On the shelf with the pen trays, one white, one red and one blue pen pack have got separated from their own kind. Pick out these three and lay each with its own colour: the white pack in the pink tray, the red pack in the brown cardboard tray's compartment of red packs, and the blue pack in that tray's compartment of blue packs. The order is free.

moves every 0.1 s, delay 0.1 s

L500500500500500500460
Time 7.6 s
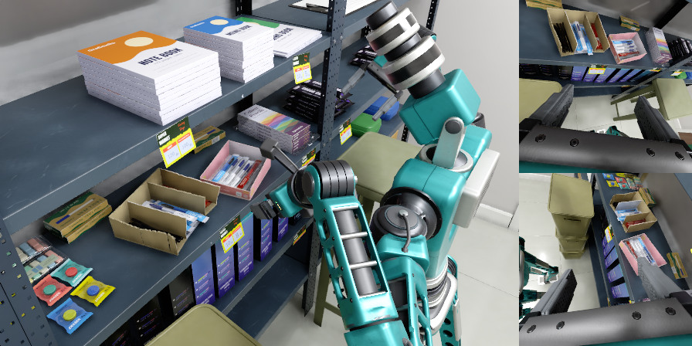C536 R564630503433566467431459560094e634647559 L510632414470566569577475558094e546636317

L496501505500502501460
L489504514500505501460
L484509525500508502460
L481515534500510503460
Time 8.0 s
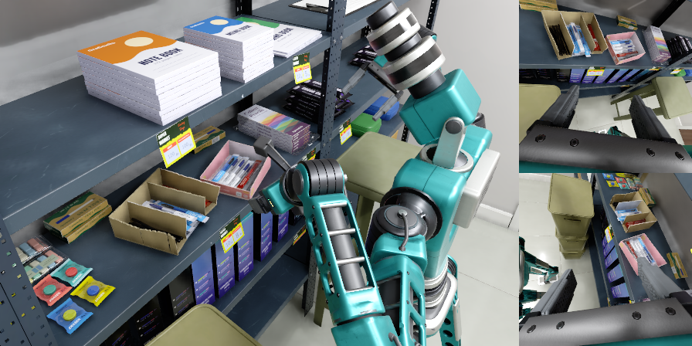C536 R564630503433566467431459560094e634647559 L506634420474565571582476552069e538634319

L484522539499511503460
L489527541499511503468
L495530541500511503500
L500533540500511503500
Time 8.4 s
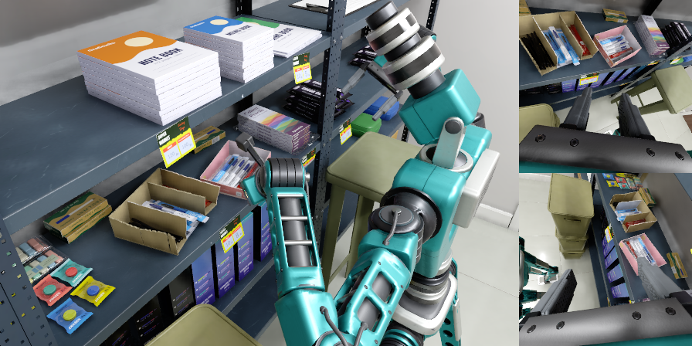C536 R564630503433566467431459560094e634647559 L501646438484565574591480537033e519634328

L506534539500512504500
L512534538500513504500
L510532540500513504500
L501528543500514504500
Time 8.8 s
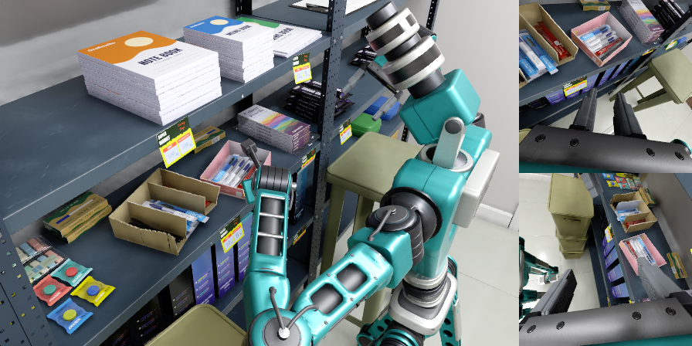C536 R564630503433566467431459560094e634647559 L504661456495565576597486519028e504641342

L494524545499514503500e470518543
L490522545499514503500
L489520545500515504500
L489519546500515504500
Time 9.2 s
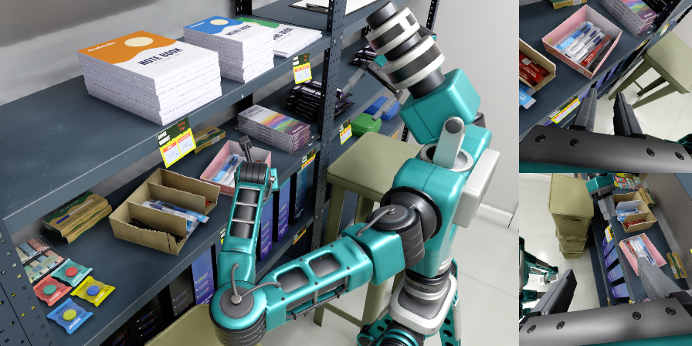C536 R564630503433566467431459560094e635647559 L501671476509566575599491496028e492649362

L487516547500514505500
L486514547500514505500
L486510543500514504500
L486507538499513503500
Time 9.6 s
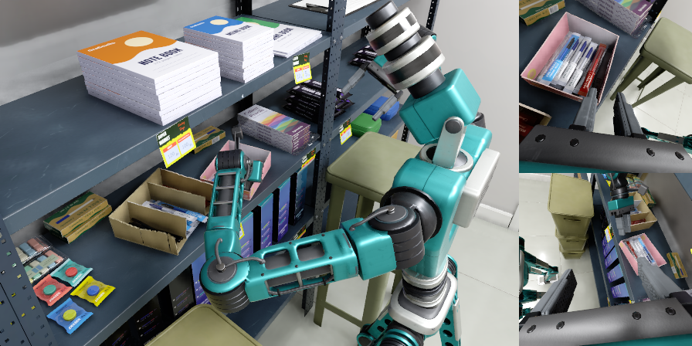C536 R564630503433566467431459560094e635647559 L495678496521567571597497474028e488654385

L488504532500510503500
L490502526500508503500
L493500516500505502500
hold
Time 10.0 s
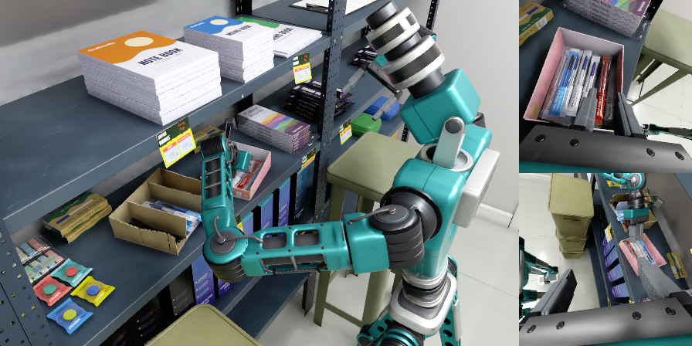C536 R564630503433566467431459560094e635647559 L491679508528568567592500462028e488655399

hold
hold
L500500500
hold
L500501501
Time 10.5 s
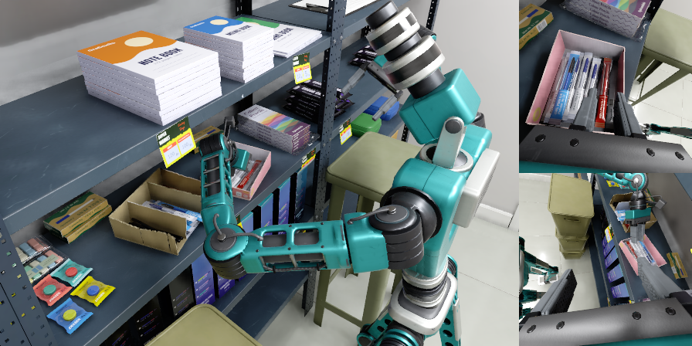C536 R564630503433566467431459560094e635647558 L491679508528568568593500462028e488655399

L501505502503500499500
L502510503505499498500
L502515504507499497500
L503519506507499497500
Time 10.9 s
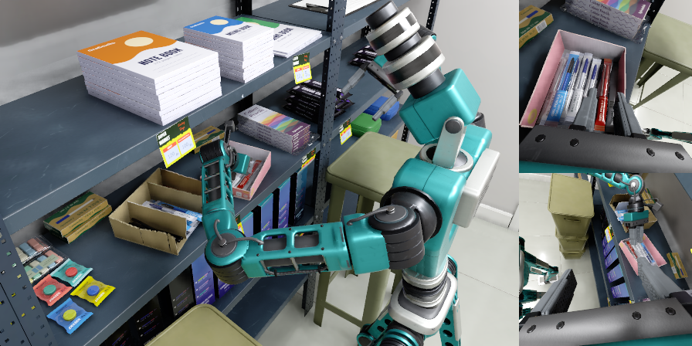C536 R564630503433566467431459560094e635647559 L491683509529563572593500463028e489659398

L502520505505499498500
L502516503504500499500
L501512501502500499500
L500508500
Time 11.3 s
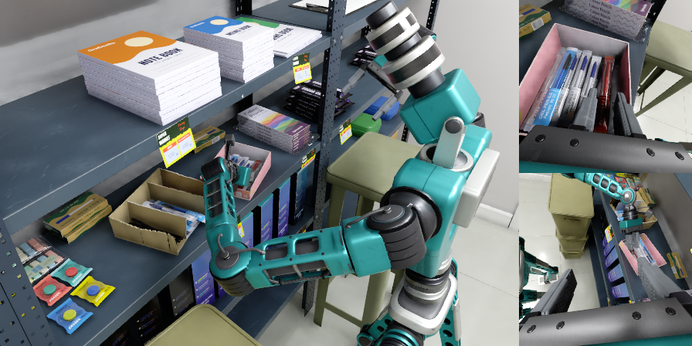C536 R564630503433566467431459560094e635647559 L492690511530558576593500464028e491665397

L500504500
hold
hold
hold
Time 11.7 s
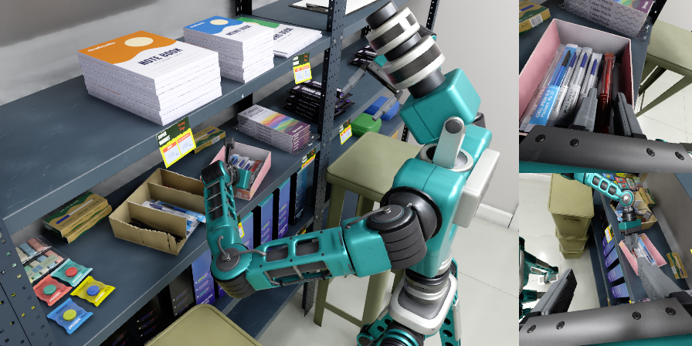C536 R564630503433566467431459560094e635647559 L492691511530558576593500464028e491666397

hold
L500500500500500500497
hold
L500500500500500500497
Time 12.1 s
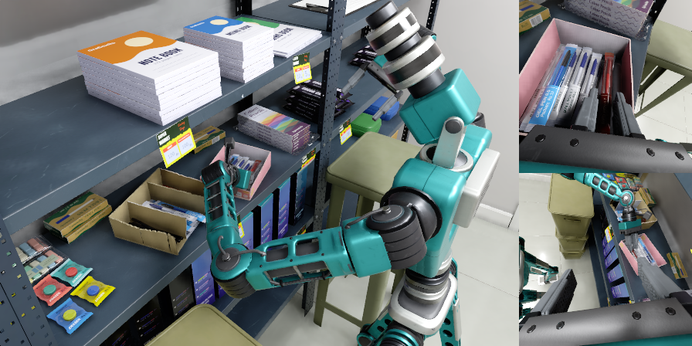C536 R564630503433566467431459560094e635647559 L492691511530558576593500464025e491666397

hold
L500500500500500500497
hold
L500500500500500500497
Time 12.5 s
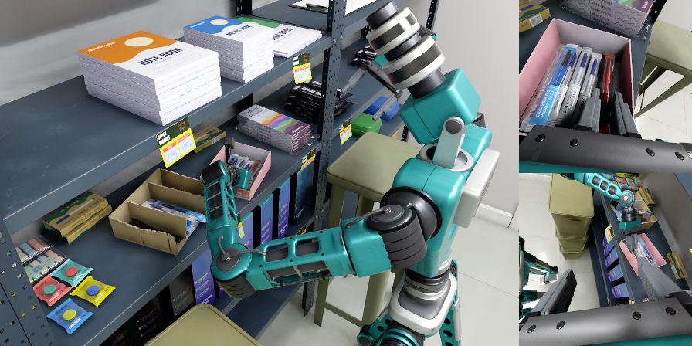C536 R564630503433566467431459560094e635647559 L492691511530558576593500464020e491666397

hold
L500500500500500500497
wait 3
L500489500
L499477499500499500500
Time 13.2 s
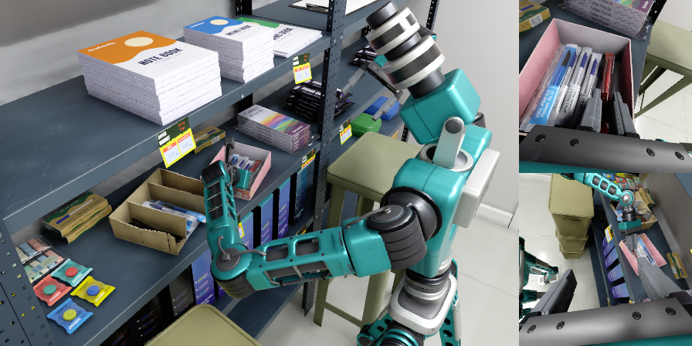C536 R564630503433566467431459560094e635647559 L492690511530558576593500464017e491665397

L495469498500494500500
L491468496500489500500
L487476494500486500500
L485487493500483500500
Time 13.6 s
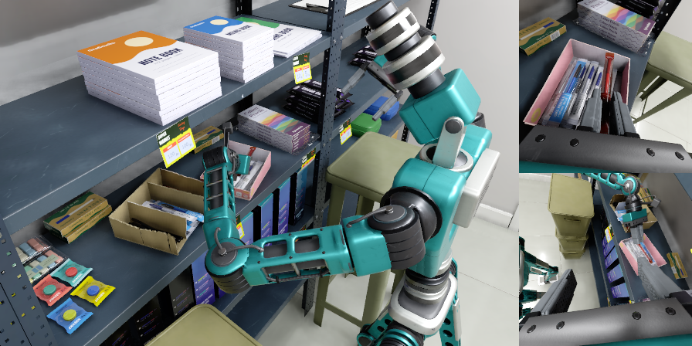C536 R564630503433566467431459560094e635647558 L488677509518558580598500478017e489658393

L485494493500482500500
L485496493500482500500e497489489
L484498493500482500500e498492491
L484499492500482500500
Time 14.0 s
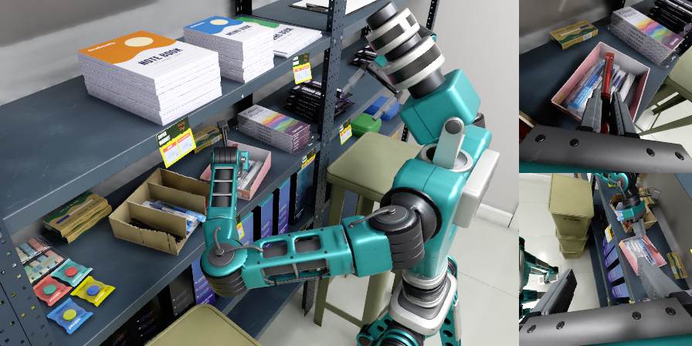C536 R564630503433566467431459560094e634647559 L481675506495558582600501506017e487654388

L485501491500482499500
L484501491500482499500
L484500491500482500500
L485500491500482500500
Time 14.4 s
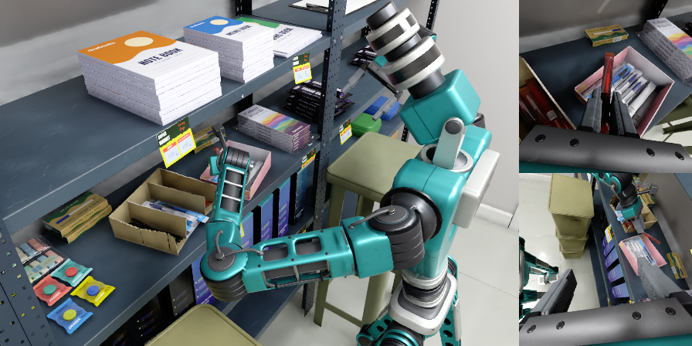C536 R564630503433566467431459560094e634647559 L474675502473558577595500533017e488655386

L485500491500482500500
L485500491500482500500
L484500491500482500500
L485499490500482500500
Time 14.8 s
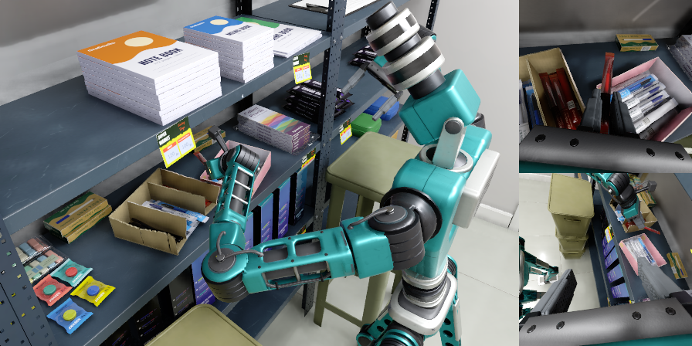C536 R564630503433566467431459560094e634647559 L467675497453558567582500557017e488657388

L485499490500482500500
L486500490500482500500
L486501489500482500500
L486500489500483500500e500498511
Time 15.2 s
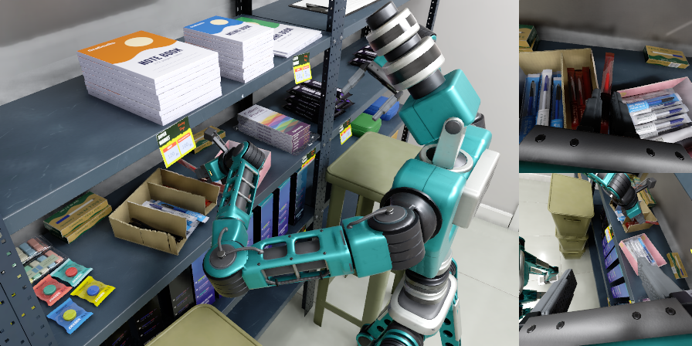C536 R564630503433566467431459560094e634647559 L461675493436557552563500578017e489658392

L487500490499484500500
L489500492499486500500
L491500493500489501500
L494500495500492501500
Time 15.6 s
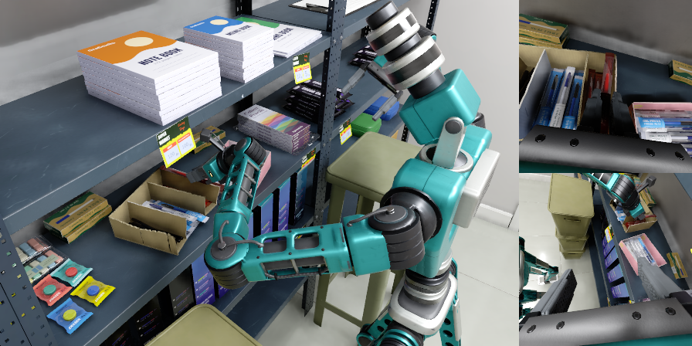C536 R564630503433566467431459560094e634647559 L456675489427557537545500589017e489658397

L497500497500495500500
hold
hold
hold
L500508500
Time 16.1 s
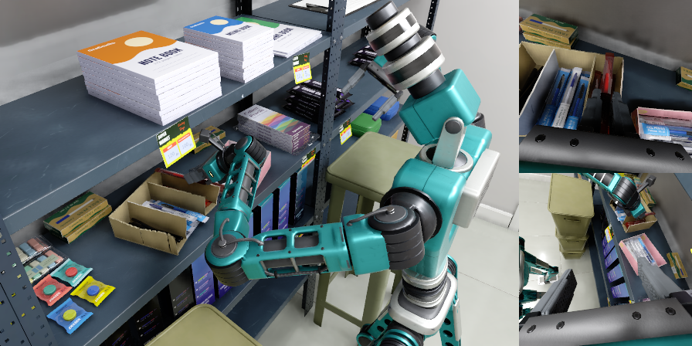C536 R564630503433566467431459560094e634647559 L455675488425557533541500591017e489658398

L500516500
L500522500
L500524500
L500523500
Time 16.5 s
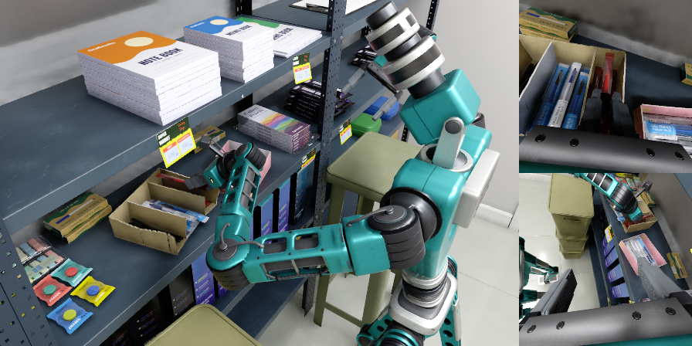C536 R564630503433566467431459560094e634647559 L455682488425557533541500591017e490662397

L500518500
L500513500
L500508500
L500504500
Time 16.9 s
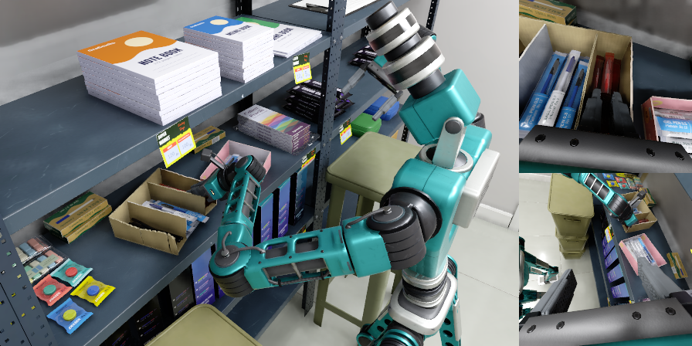C536 R564630503433566467431459560094e634647559 L455690488425557533541500591017e491665396

hold
hold
hold
L500500500500500500506
hold
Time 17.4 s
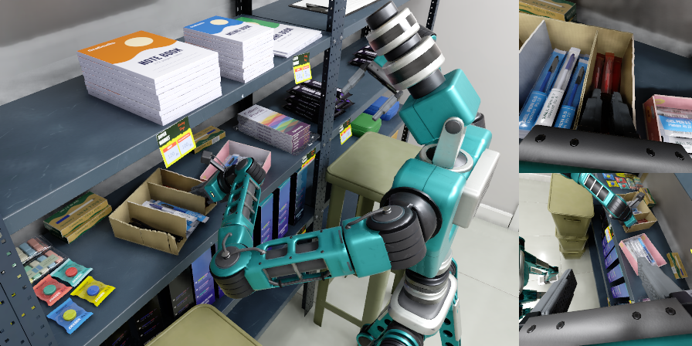C536 R564630503433566467431459560094e634647559 L455690488425557533541500591017e491665396

hold
hold
hold
hold
L500495500
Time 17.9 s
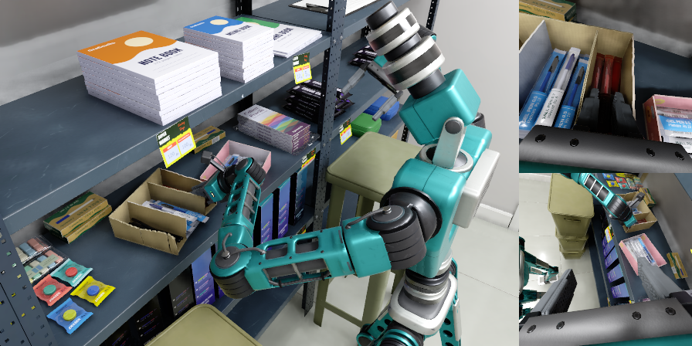C536 R564630503433566467431459560094e634647559 L455690488425557533541500591023e491665396

L500487500
L500477499
L500468498
L498469490499500499500
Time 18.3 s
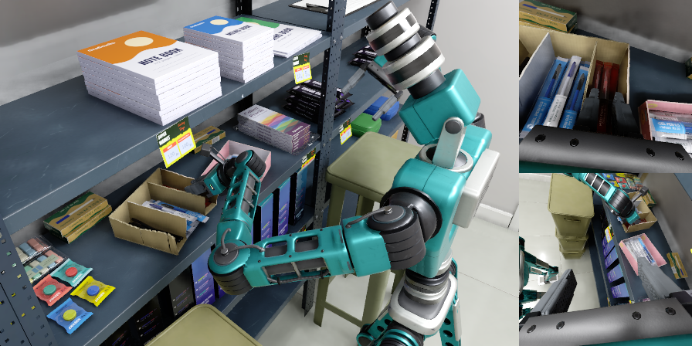C536 R564630503433566467431459560094e634647559 L455680488425557533541500591023e490661397

L496479477499500497500e495486481
L494489469499500497500e496488469
L494497468499501497500e499493468
L495502473499501497500
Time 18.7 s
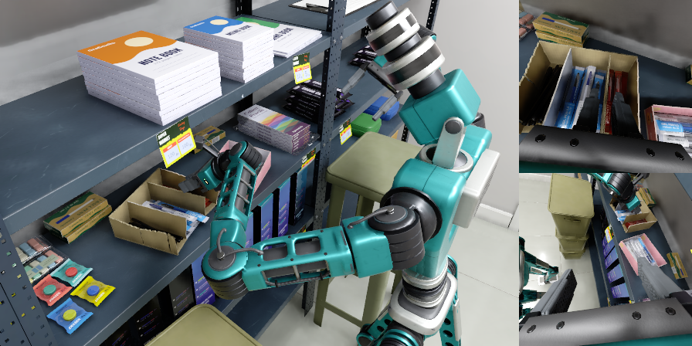C536 R564630503433566467431459560094e634647559 L453674476428561533542500591023e488656386

L496503479499500498500
L498502486499500499500
L500501494
hold
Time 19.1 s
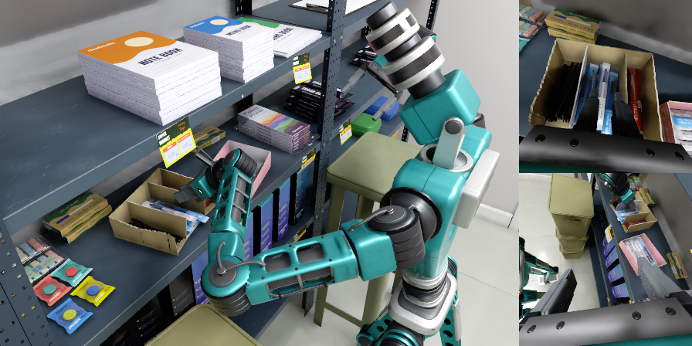C536 R564630503433566467431459560094e634647559 L452675469429563533542500591023e489656379

hold
L495507502500500500507
L490514504
L487521505
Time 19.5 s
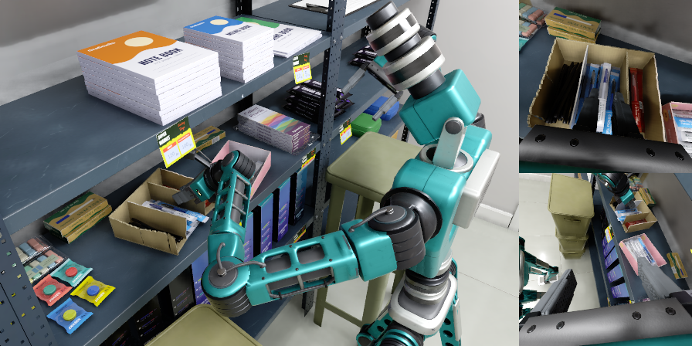C536 R564630503433566467431459560094e634647559 L450678470429563533542500591027e489657379

L487524505
L490524504
L494520503
L498515501
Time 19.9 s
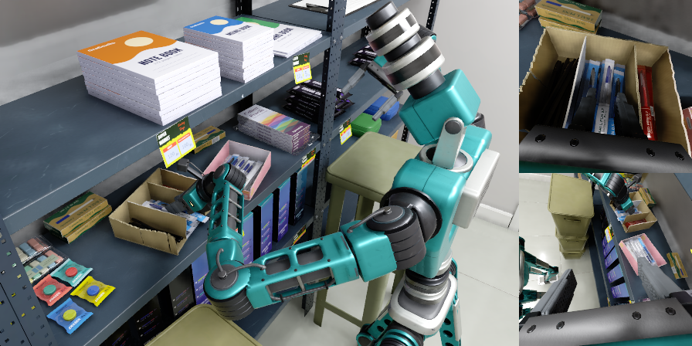C536 R564630503433566467431459560094e634647559 L445689472429563533542500591030e490661381

L499509500
L500505500
hold
hold
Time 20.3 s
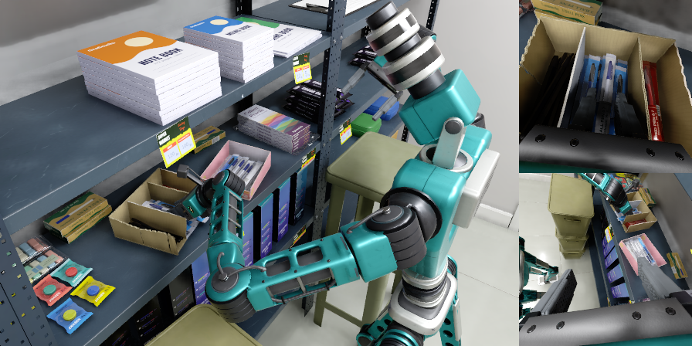C536 R564630503433566467431459560094e634647559 L445691472429563533542500591030e490662381

hold
L500500500500500500497
hold
hold
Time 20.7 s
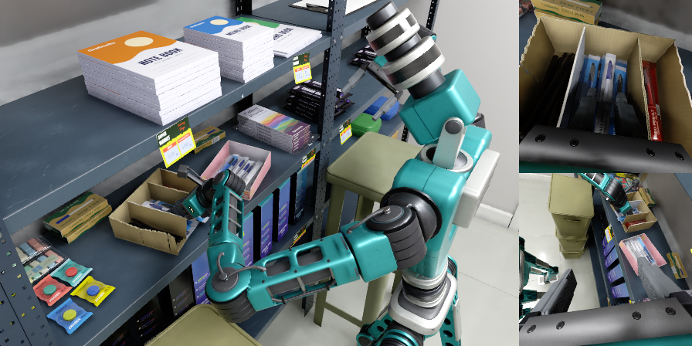C536 R564630503433566467431459560094e634647559 L445691472429563533542500591027e490662381

L500500500500500500497
hold
L500500500500500500497
hold
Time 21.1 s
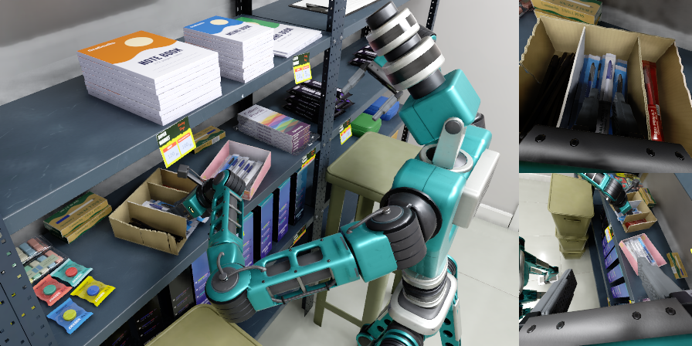C536 R564630503433566467431459560094e634647559 L445691472429563533542500591021e490662381

L500500500500500500497
hold
L499500500500500500497
hold
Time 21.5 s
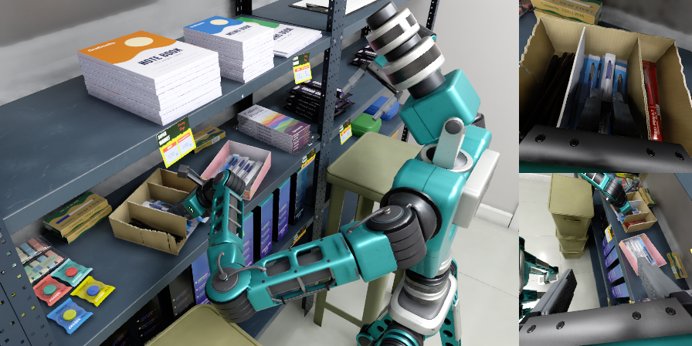C536 R564630503433566467431459560094e634647559 L445691472429563533542500591019e490662381

L500500500
hold
L500500500500500500497
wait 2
L500489500
L501476500
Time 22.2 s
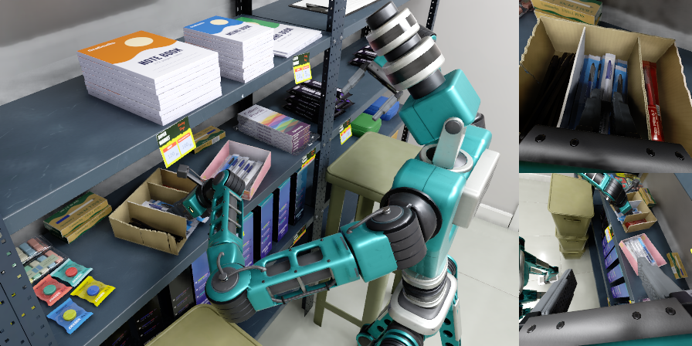C536 R564630503433566467431459560094e634647559 L445691472429563533542500591019e490661381

L504466504500503500500
L507462509500508500500
L511473514500513500500
L514488519500516500500
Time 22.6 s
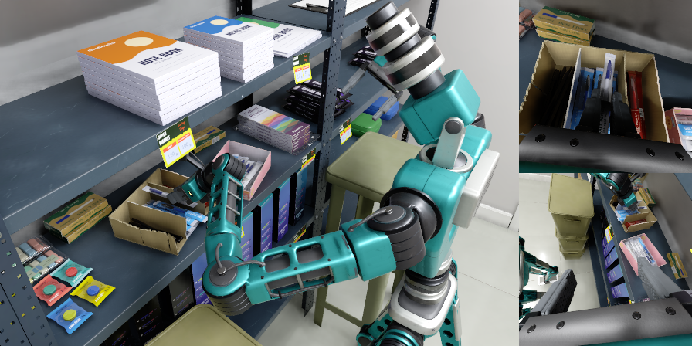C536 R564630503433566467431459560094e634647559 L447676475432563539549500587019e489656381

L516497521500518500500
L517500521500519500500e499495499
L517501521500519500500
L517501521500518500500
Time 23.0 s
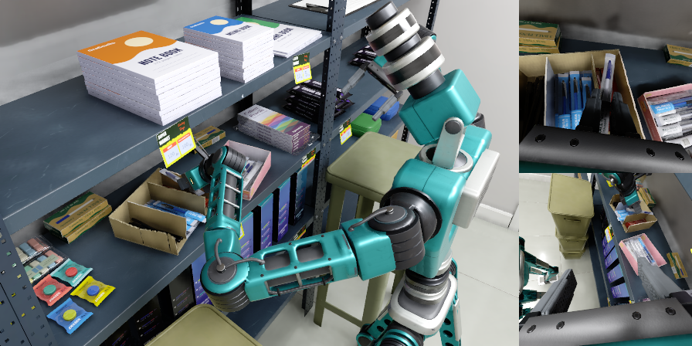C536 R564630503433566467431459560094e634647559 L455674484445563555571500570019e488655381

L517502520500518500500
L517502519500518500500
L517501519500519500500
L518501520500519499500
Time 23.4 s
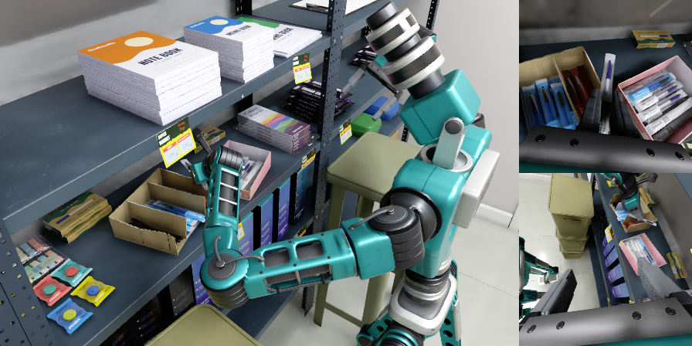C536 R564630503433566467431459560094e634647559 L462675493463563568588501547019e488655383

L518501520500518499500
L518501519501518500500
L517501518501519500500
L518501518500519500500
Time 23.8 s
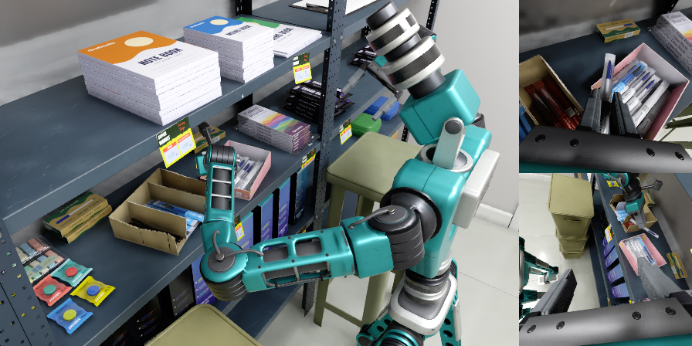C536 R564630503433566467431459560094e634647559 L470676502485563576598500520019e488655388

L518500518500518501500
L518501518500518501500
L518501517500518500500
L517501517500518500500
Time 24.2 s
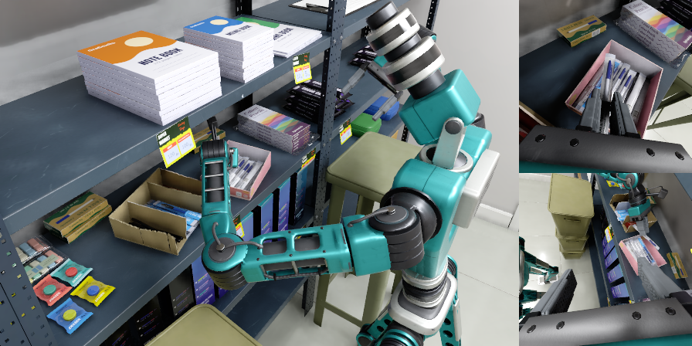C536 R564630503433566467431459560094e634647559 L478676510506563578600500492019e488656397

L516501515500517500500
L514501513500515500500
L511501510500511500500
L508501507500508500500
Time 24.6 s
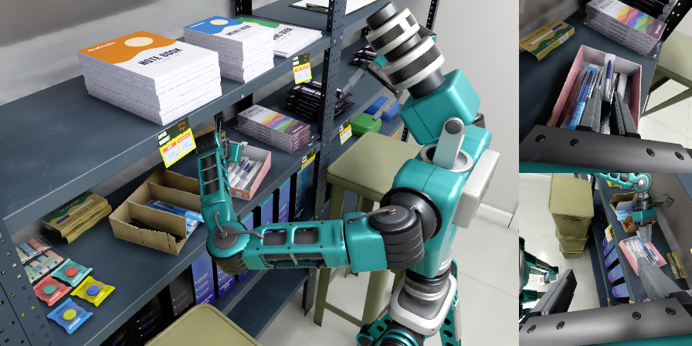C536 R564630503433566467431459560094e634647559 L485676516525563574595500468019e490657406

L504500504500505500500
hold
hold
hold
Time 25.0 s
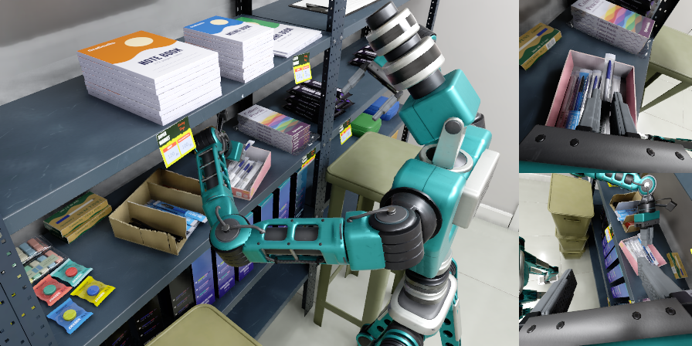C536 R564630503433566467431459560094e634647559 L487676518530563572593500462019e490657409

L500512500
L500523500
L500527500
L500526500
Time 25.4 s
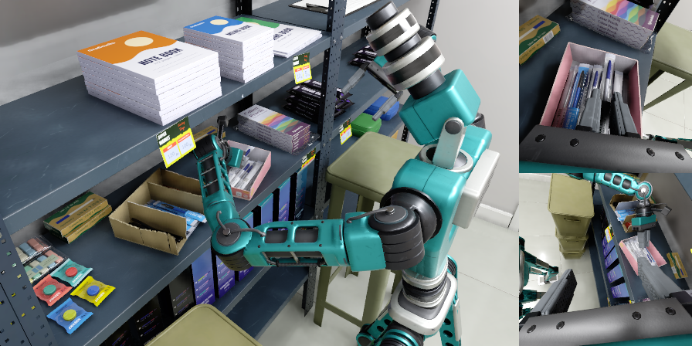C536 R564630503433566467431459560094e634647559 L487684518530563572593499462019e491660408

L501521500
L501513500
L500506501
hold
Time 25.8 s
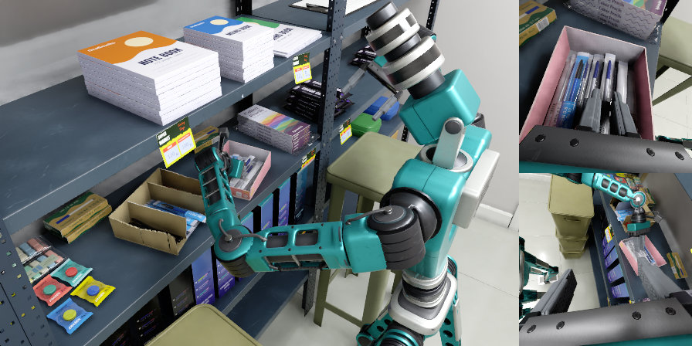C536 R564630503433566467431459560094e634647559 L487691518529563572593500462019e492663408

hold
hold
L500500500500500500506
hold
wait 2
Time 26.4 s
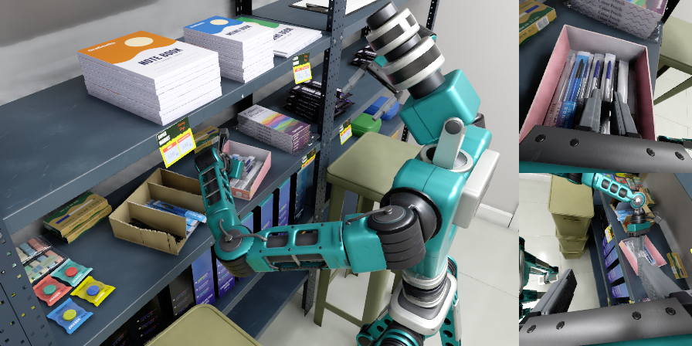C536 R564630503433566467431459560094e634647559 L487691518529563572593500462025e492663408

hold
hold
L500495500
L500488500
L496480500
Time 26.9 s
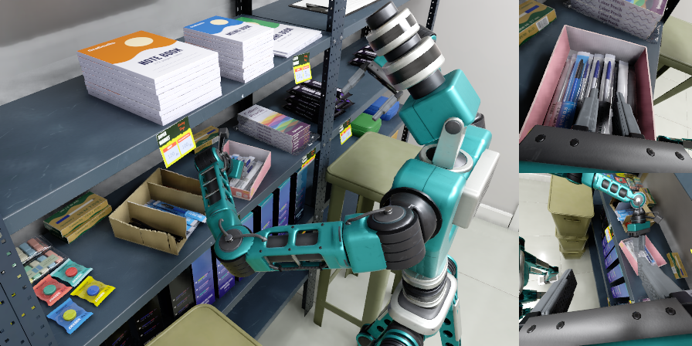C536 R564630503433566467431459560094e634647559 L487689518529563572593500462025e492662408

L490475500499500501500
L483479501497500501500
L477489502496500501500
L476497501497499502500
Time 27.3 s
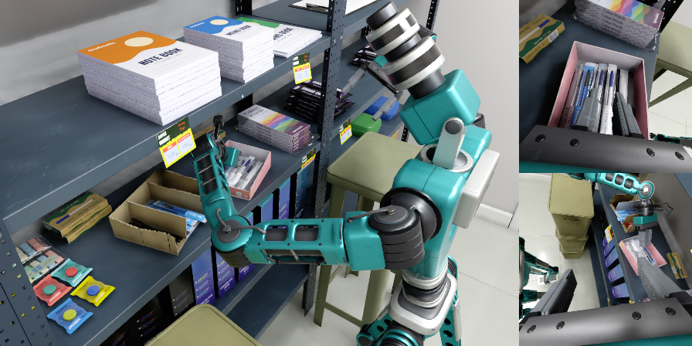C536 R564630503433566467431459560094e634647559 L481680518529565570593500462025e491656412

L479500501497499502500
L486501500
hold
L499500500
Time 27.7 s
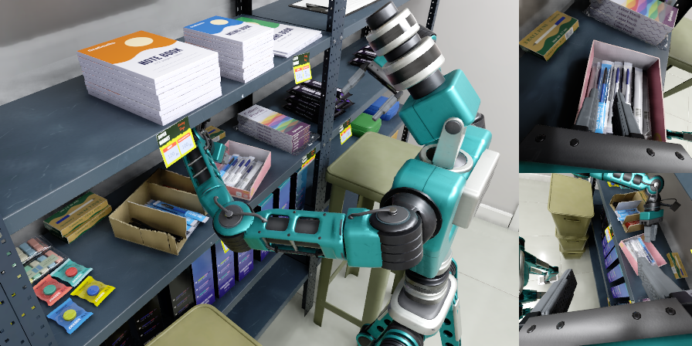C536 R564630503433566467431459560094e634647559 L474680518527568568593500463025e491653416

hold
hold
L501509503500500500507
L502518506
L502521506
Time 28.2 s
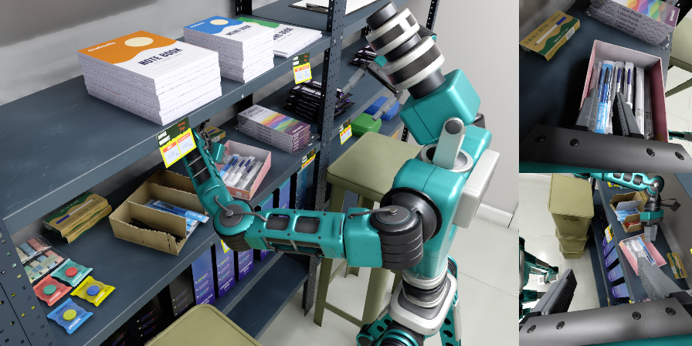C536 R564630503433566467431459560094e634647559 L474683519527568568593500463027e492655417

L502520504
L501516501
L500510501
L500505500
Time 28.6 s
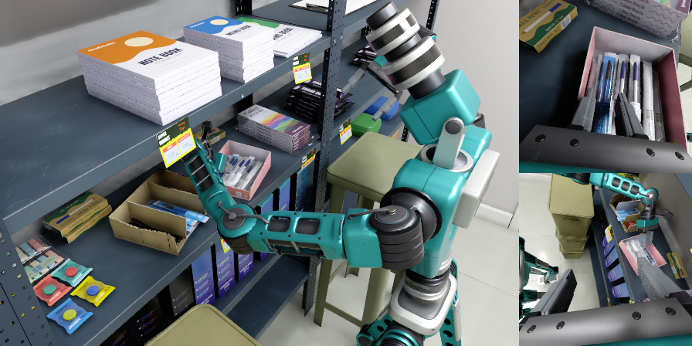C536 R564630503433566467431459560094e634647559 L474691521527568568593500463032e493658418

L500502500
hold
hold
L500501500500500500497
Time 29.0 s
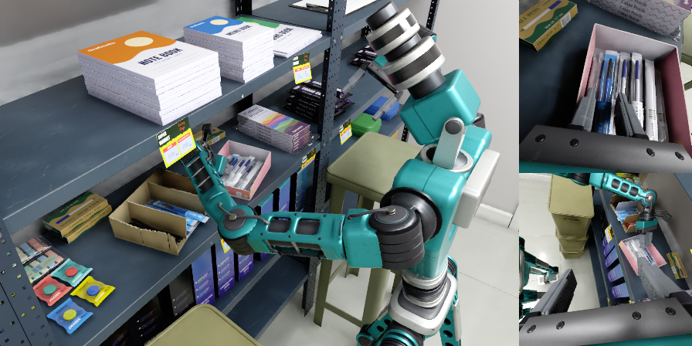C536 R564630503433566467431459560094e634647559 L474691521527568568593500463032e493658418

hold
hold
L500501500499500500497
hold
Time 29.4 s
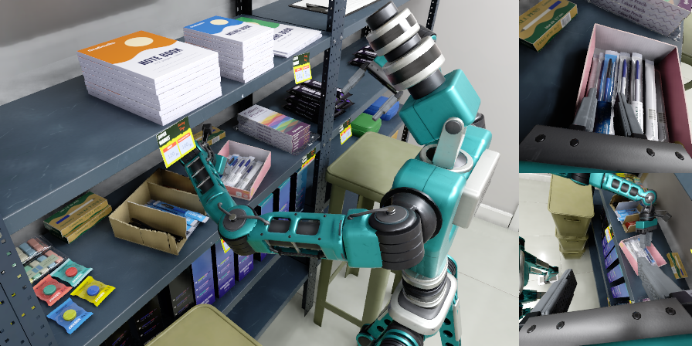C536 R564630503433566467431459560094e634647559 L474691521527568568593500463026e493658418

L500501500500500500497
hold
L500501500500500500497
hold
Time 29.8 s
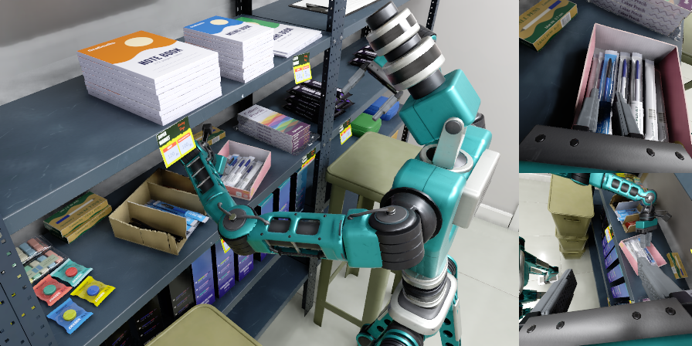C536 R564630503433566467431459560094e634647559 L474691521527568568593500463022e493658418

L500501500500500500497
hold
hold
hold
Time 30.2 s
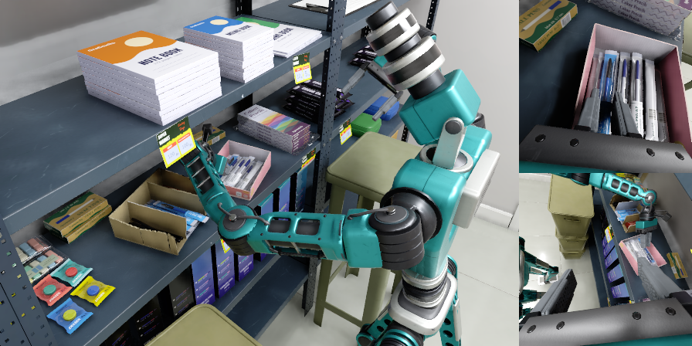C536 R564630503433566467431459560094e634647559 L474692521526568568593501463021e493658418

hold
L500489500
L500477499500499500500
L497468495500495500500
L492467489500489500500
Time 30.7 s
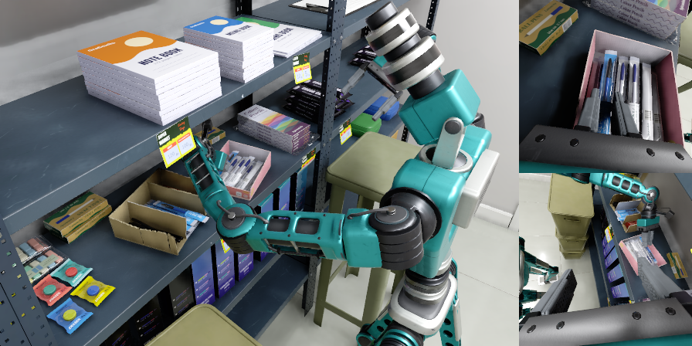C536 R564630503433566467431459560094e634647559 L474685520525568569594500465021e492655416

L489476485500485500500
L488488483500483500500
L488495482500483500500
L488498481500483500500
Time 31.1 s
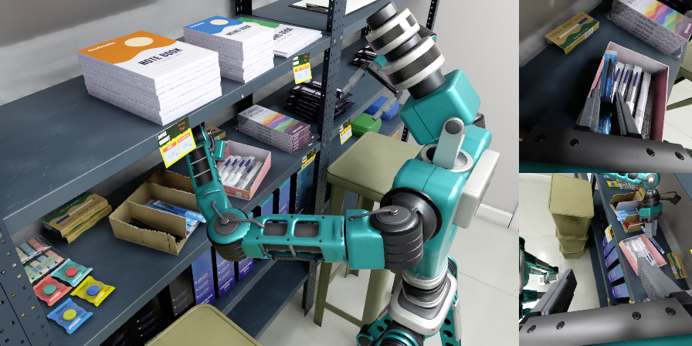C536 R564630503433566467431459560094e634647559 L469676513508568572599501488021e488652403

L487500481500482499500
L488500482501482499500
L488499481500482500500
L487500480500482500500
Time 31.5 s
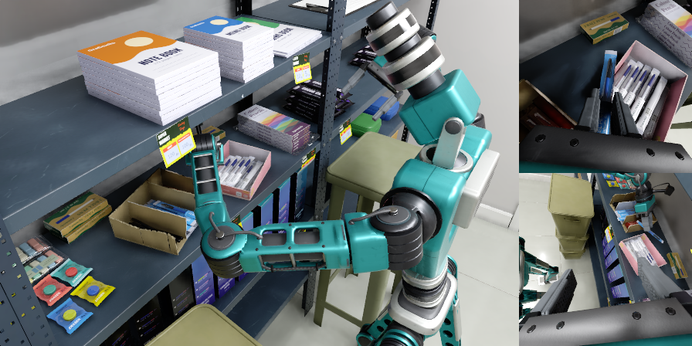C536 R564630503433566467431459560094e634647559 L464676505489568573599500515021e487651393

L487500481500482500500
L488500481500482499500
L488500480500482499500
L488500479500482500500
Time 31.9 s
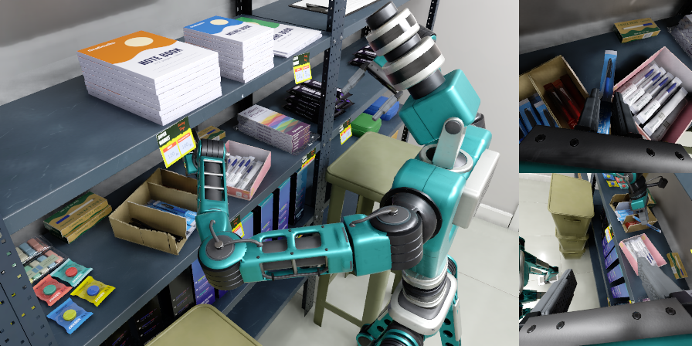C536 R564630503433566467431459560094e634647559 L458676496469568567591500542021e487650387

L488500479500482500500e500496491
L488501479499482500500
L488500480499482500500
L488500479500482499500
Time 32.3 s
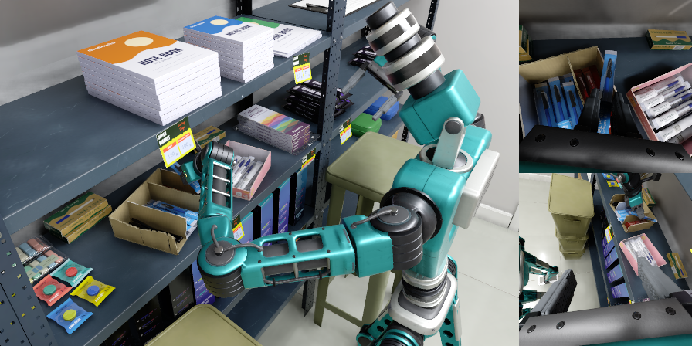C536 R564630503433566467431459560094e634647559 L453676487452568555576501565021e487649384

L488500478500482500500
L489500479500483500500
L490500482500484500500
L491500484500486500500
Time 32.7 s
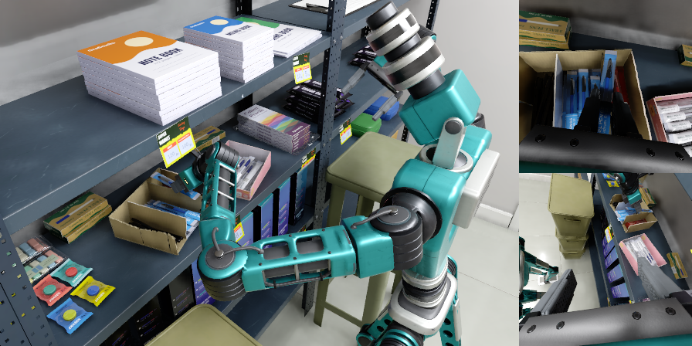C536 R564630503433566467431459560094e634647559 L448676477439568541556500583021e487649382

L494500487500489500500
L495500490500492500500
L497500494500495500500
hold
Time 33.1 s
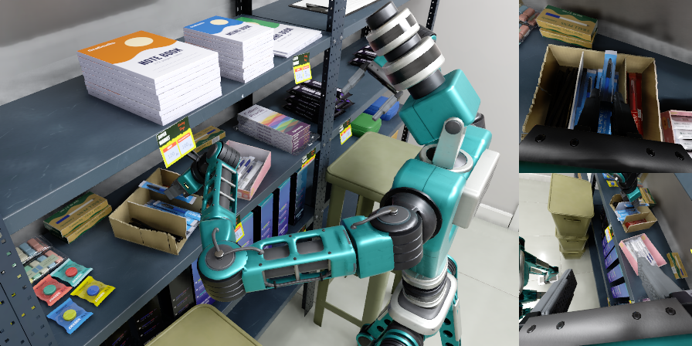C536 R564630503433566467431459560094e634647559 L445676472434568531542500591021e487649382

hold
hold
L500508500
L500516500
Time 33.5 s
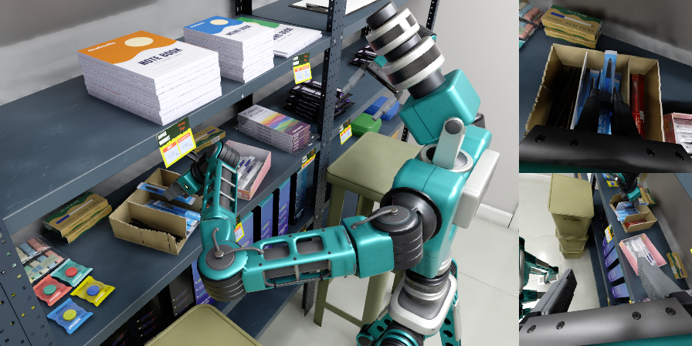C536 R564630503433566467431459560094e634647559 L445677472433568530541500591021e487650382

L500522500
L500524500
L500523500
L500518500
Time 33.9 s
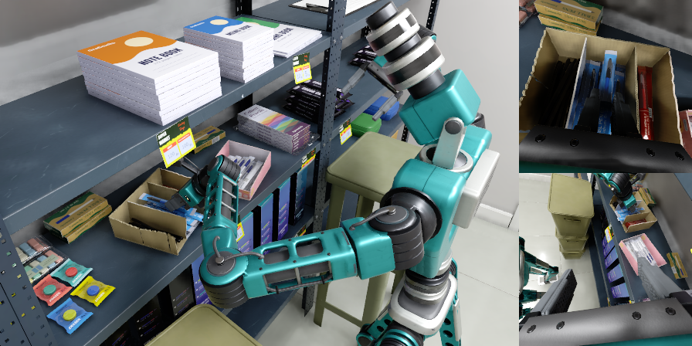C536 R564630503433566467431459560094e634647559 L445687472433568530541500591021e488654382

L500513500
L500508500e500499499
L500504499
hold
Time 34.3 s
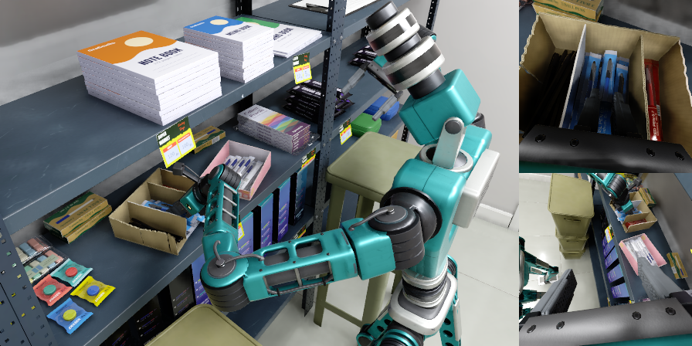C536 R564630503433566467431459560094e634647559 L445691471433568530541500591021e488655381

hold
hold
L500500500499501500505
hold
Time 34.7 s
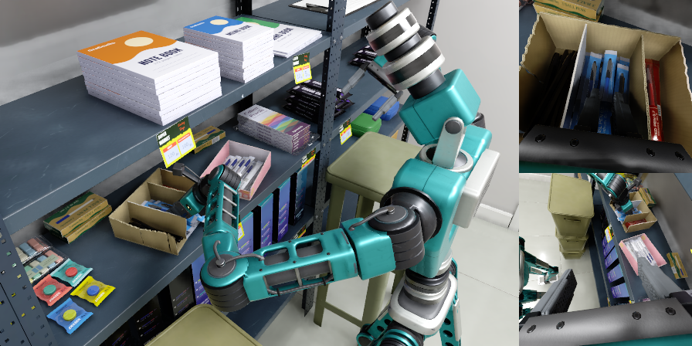C536 R564630503433566467431459560094e634647559 L445691471433568530542500591021e488655381

L500500500500500500500
hold
hold
hold
L502495499
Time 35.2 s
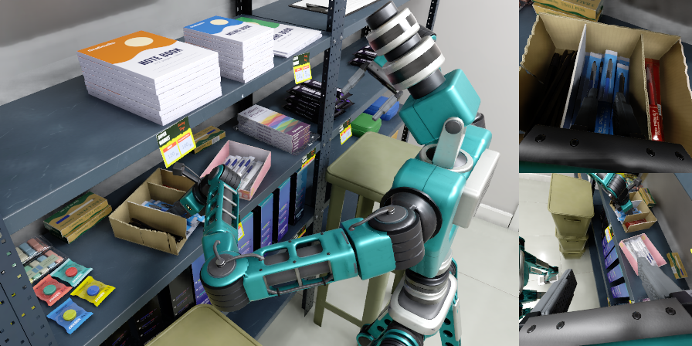C536 R564630503433566467431459560094e634647559 L445691471433568530542500591026e488655381

L507486497
L516478493501499501500
L526473488501499502500
L534474484502500503500
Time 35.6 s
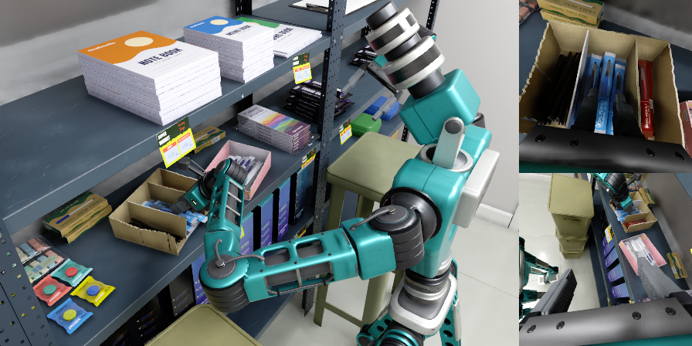C536 R564630503433566467431459560094e634647559 L452682468432567531541500591026e488652378

L539480481502500505500
L540486481502500505500
L537489484502500505500
L530492486501500504500
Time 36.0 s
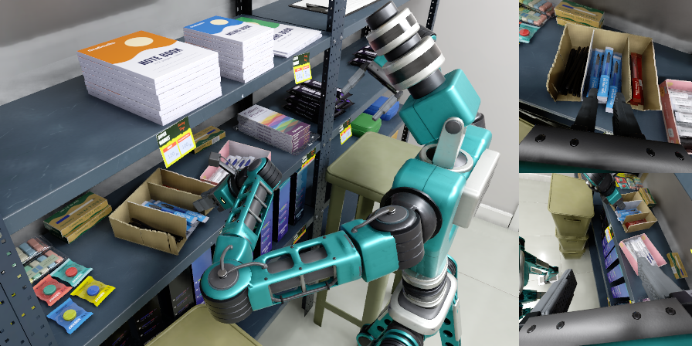C536 R564630503433566467431459560094e634647559 L469675460427560533542500591026e489651372

L524494489501500503500e500496496
L516496493e500497499
L507498497
hold
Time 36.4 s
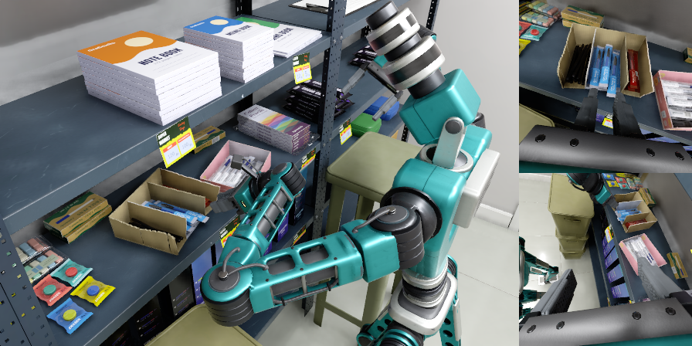C536 R564630503433566467431459560094e635647559 L477672457426558534542500591026e490651371

hold
hold
hold
hold
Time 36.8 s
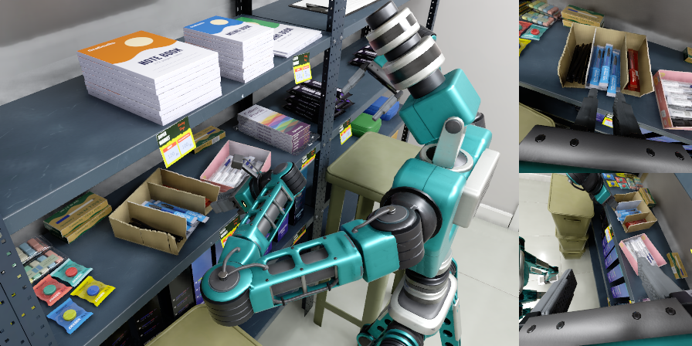C536 R564630503433566467431459560094e635647559 L476673457426558534542500591026e490651371

hold
hold
hold
hold
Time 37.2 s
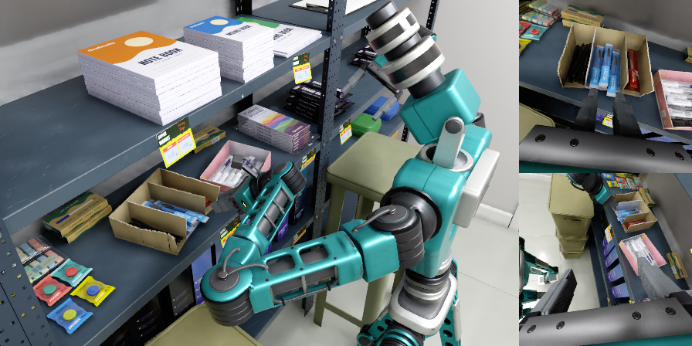C536 R564630503433566467431459560094e635647559 L476673457426558534542500591026e490651371

done
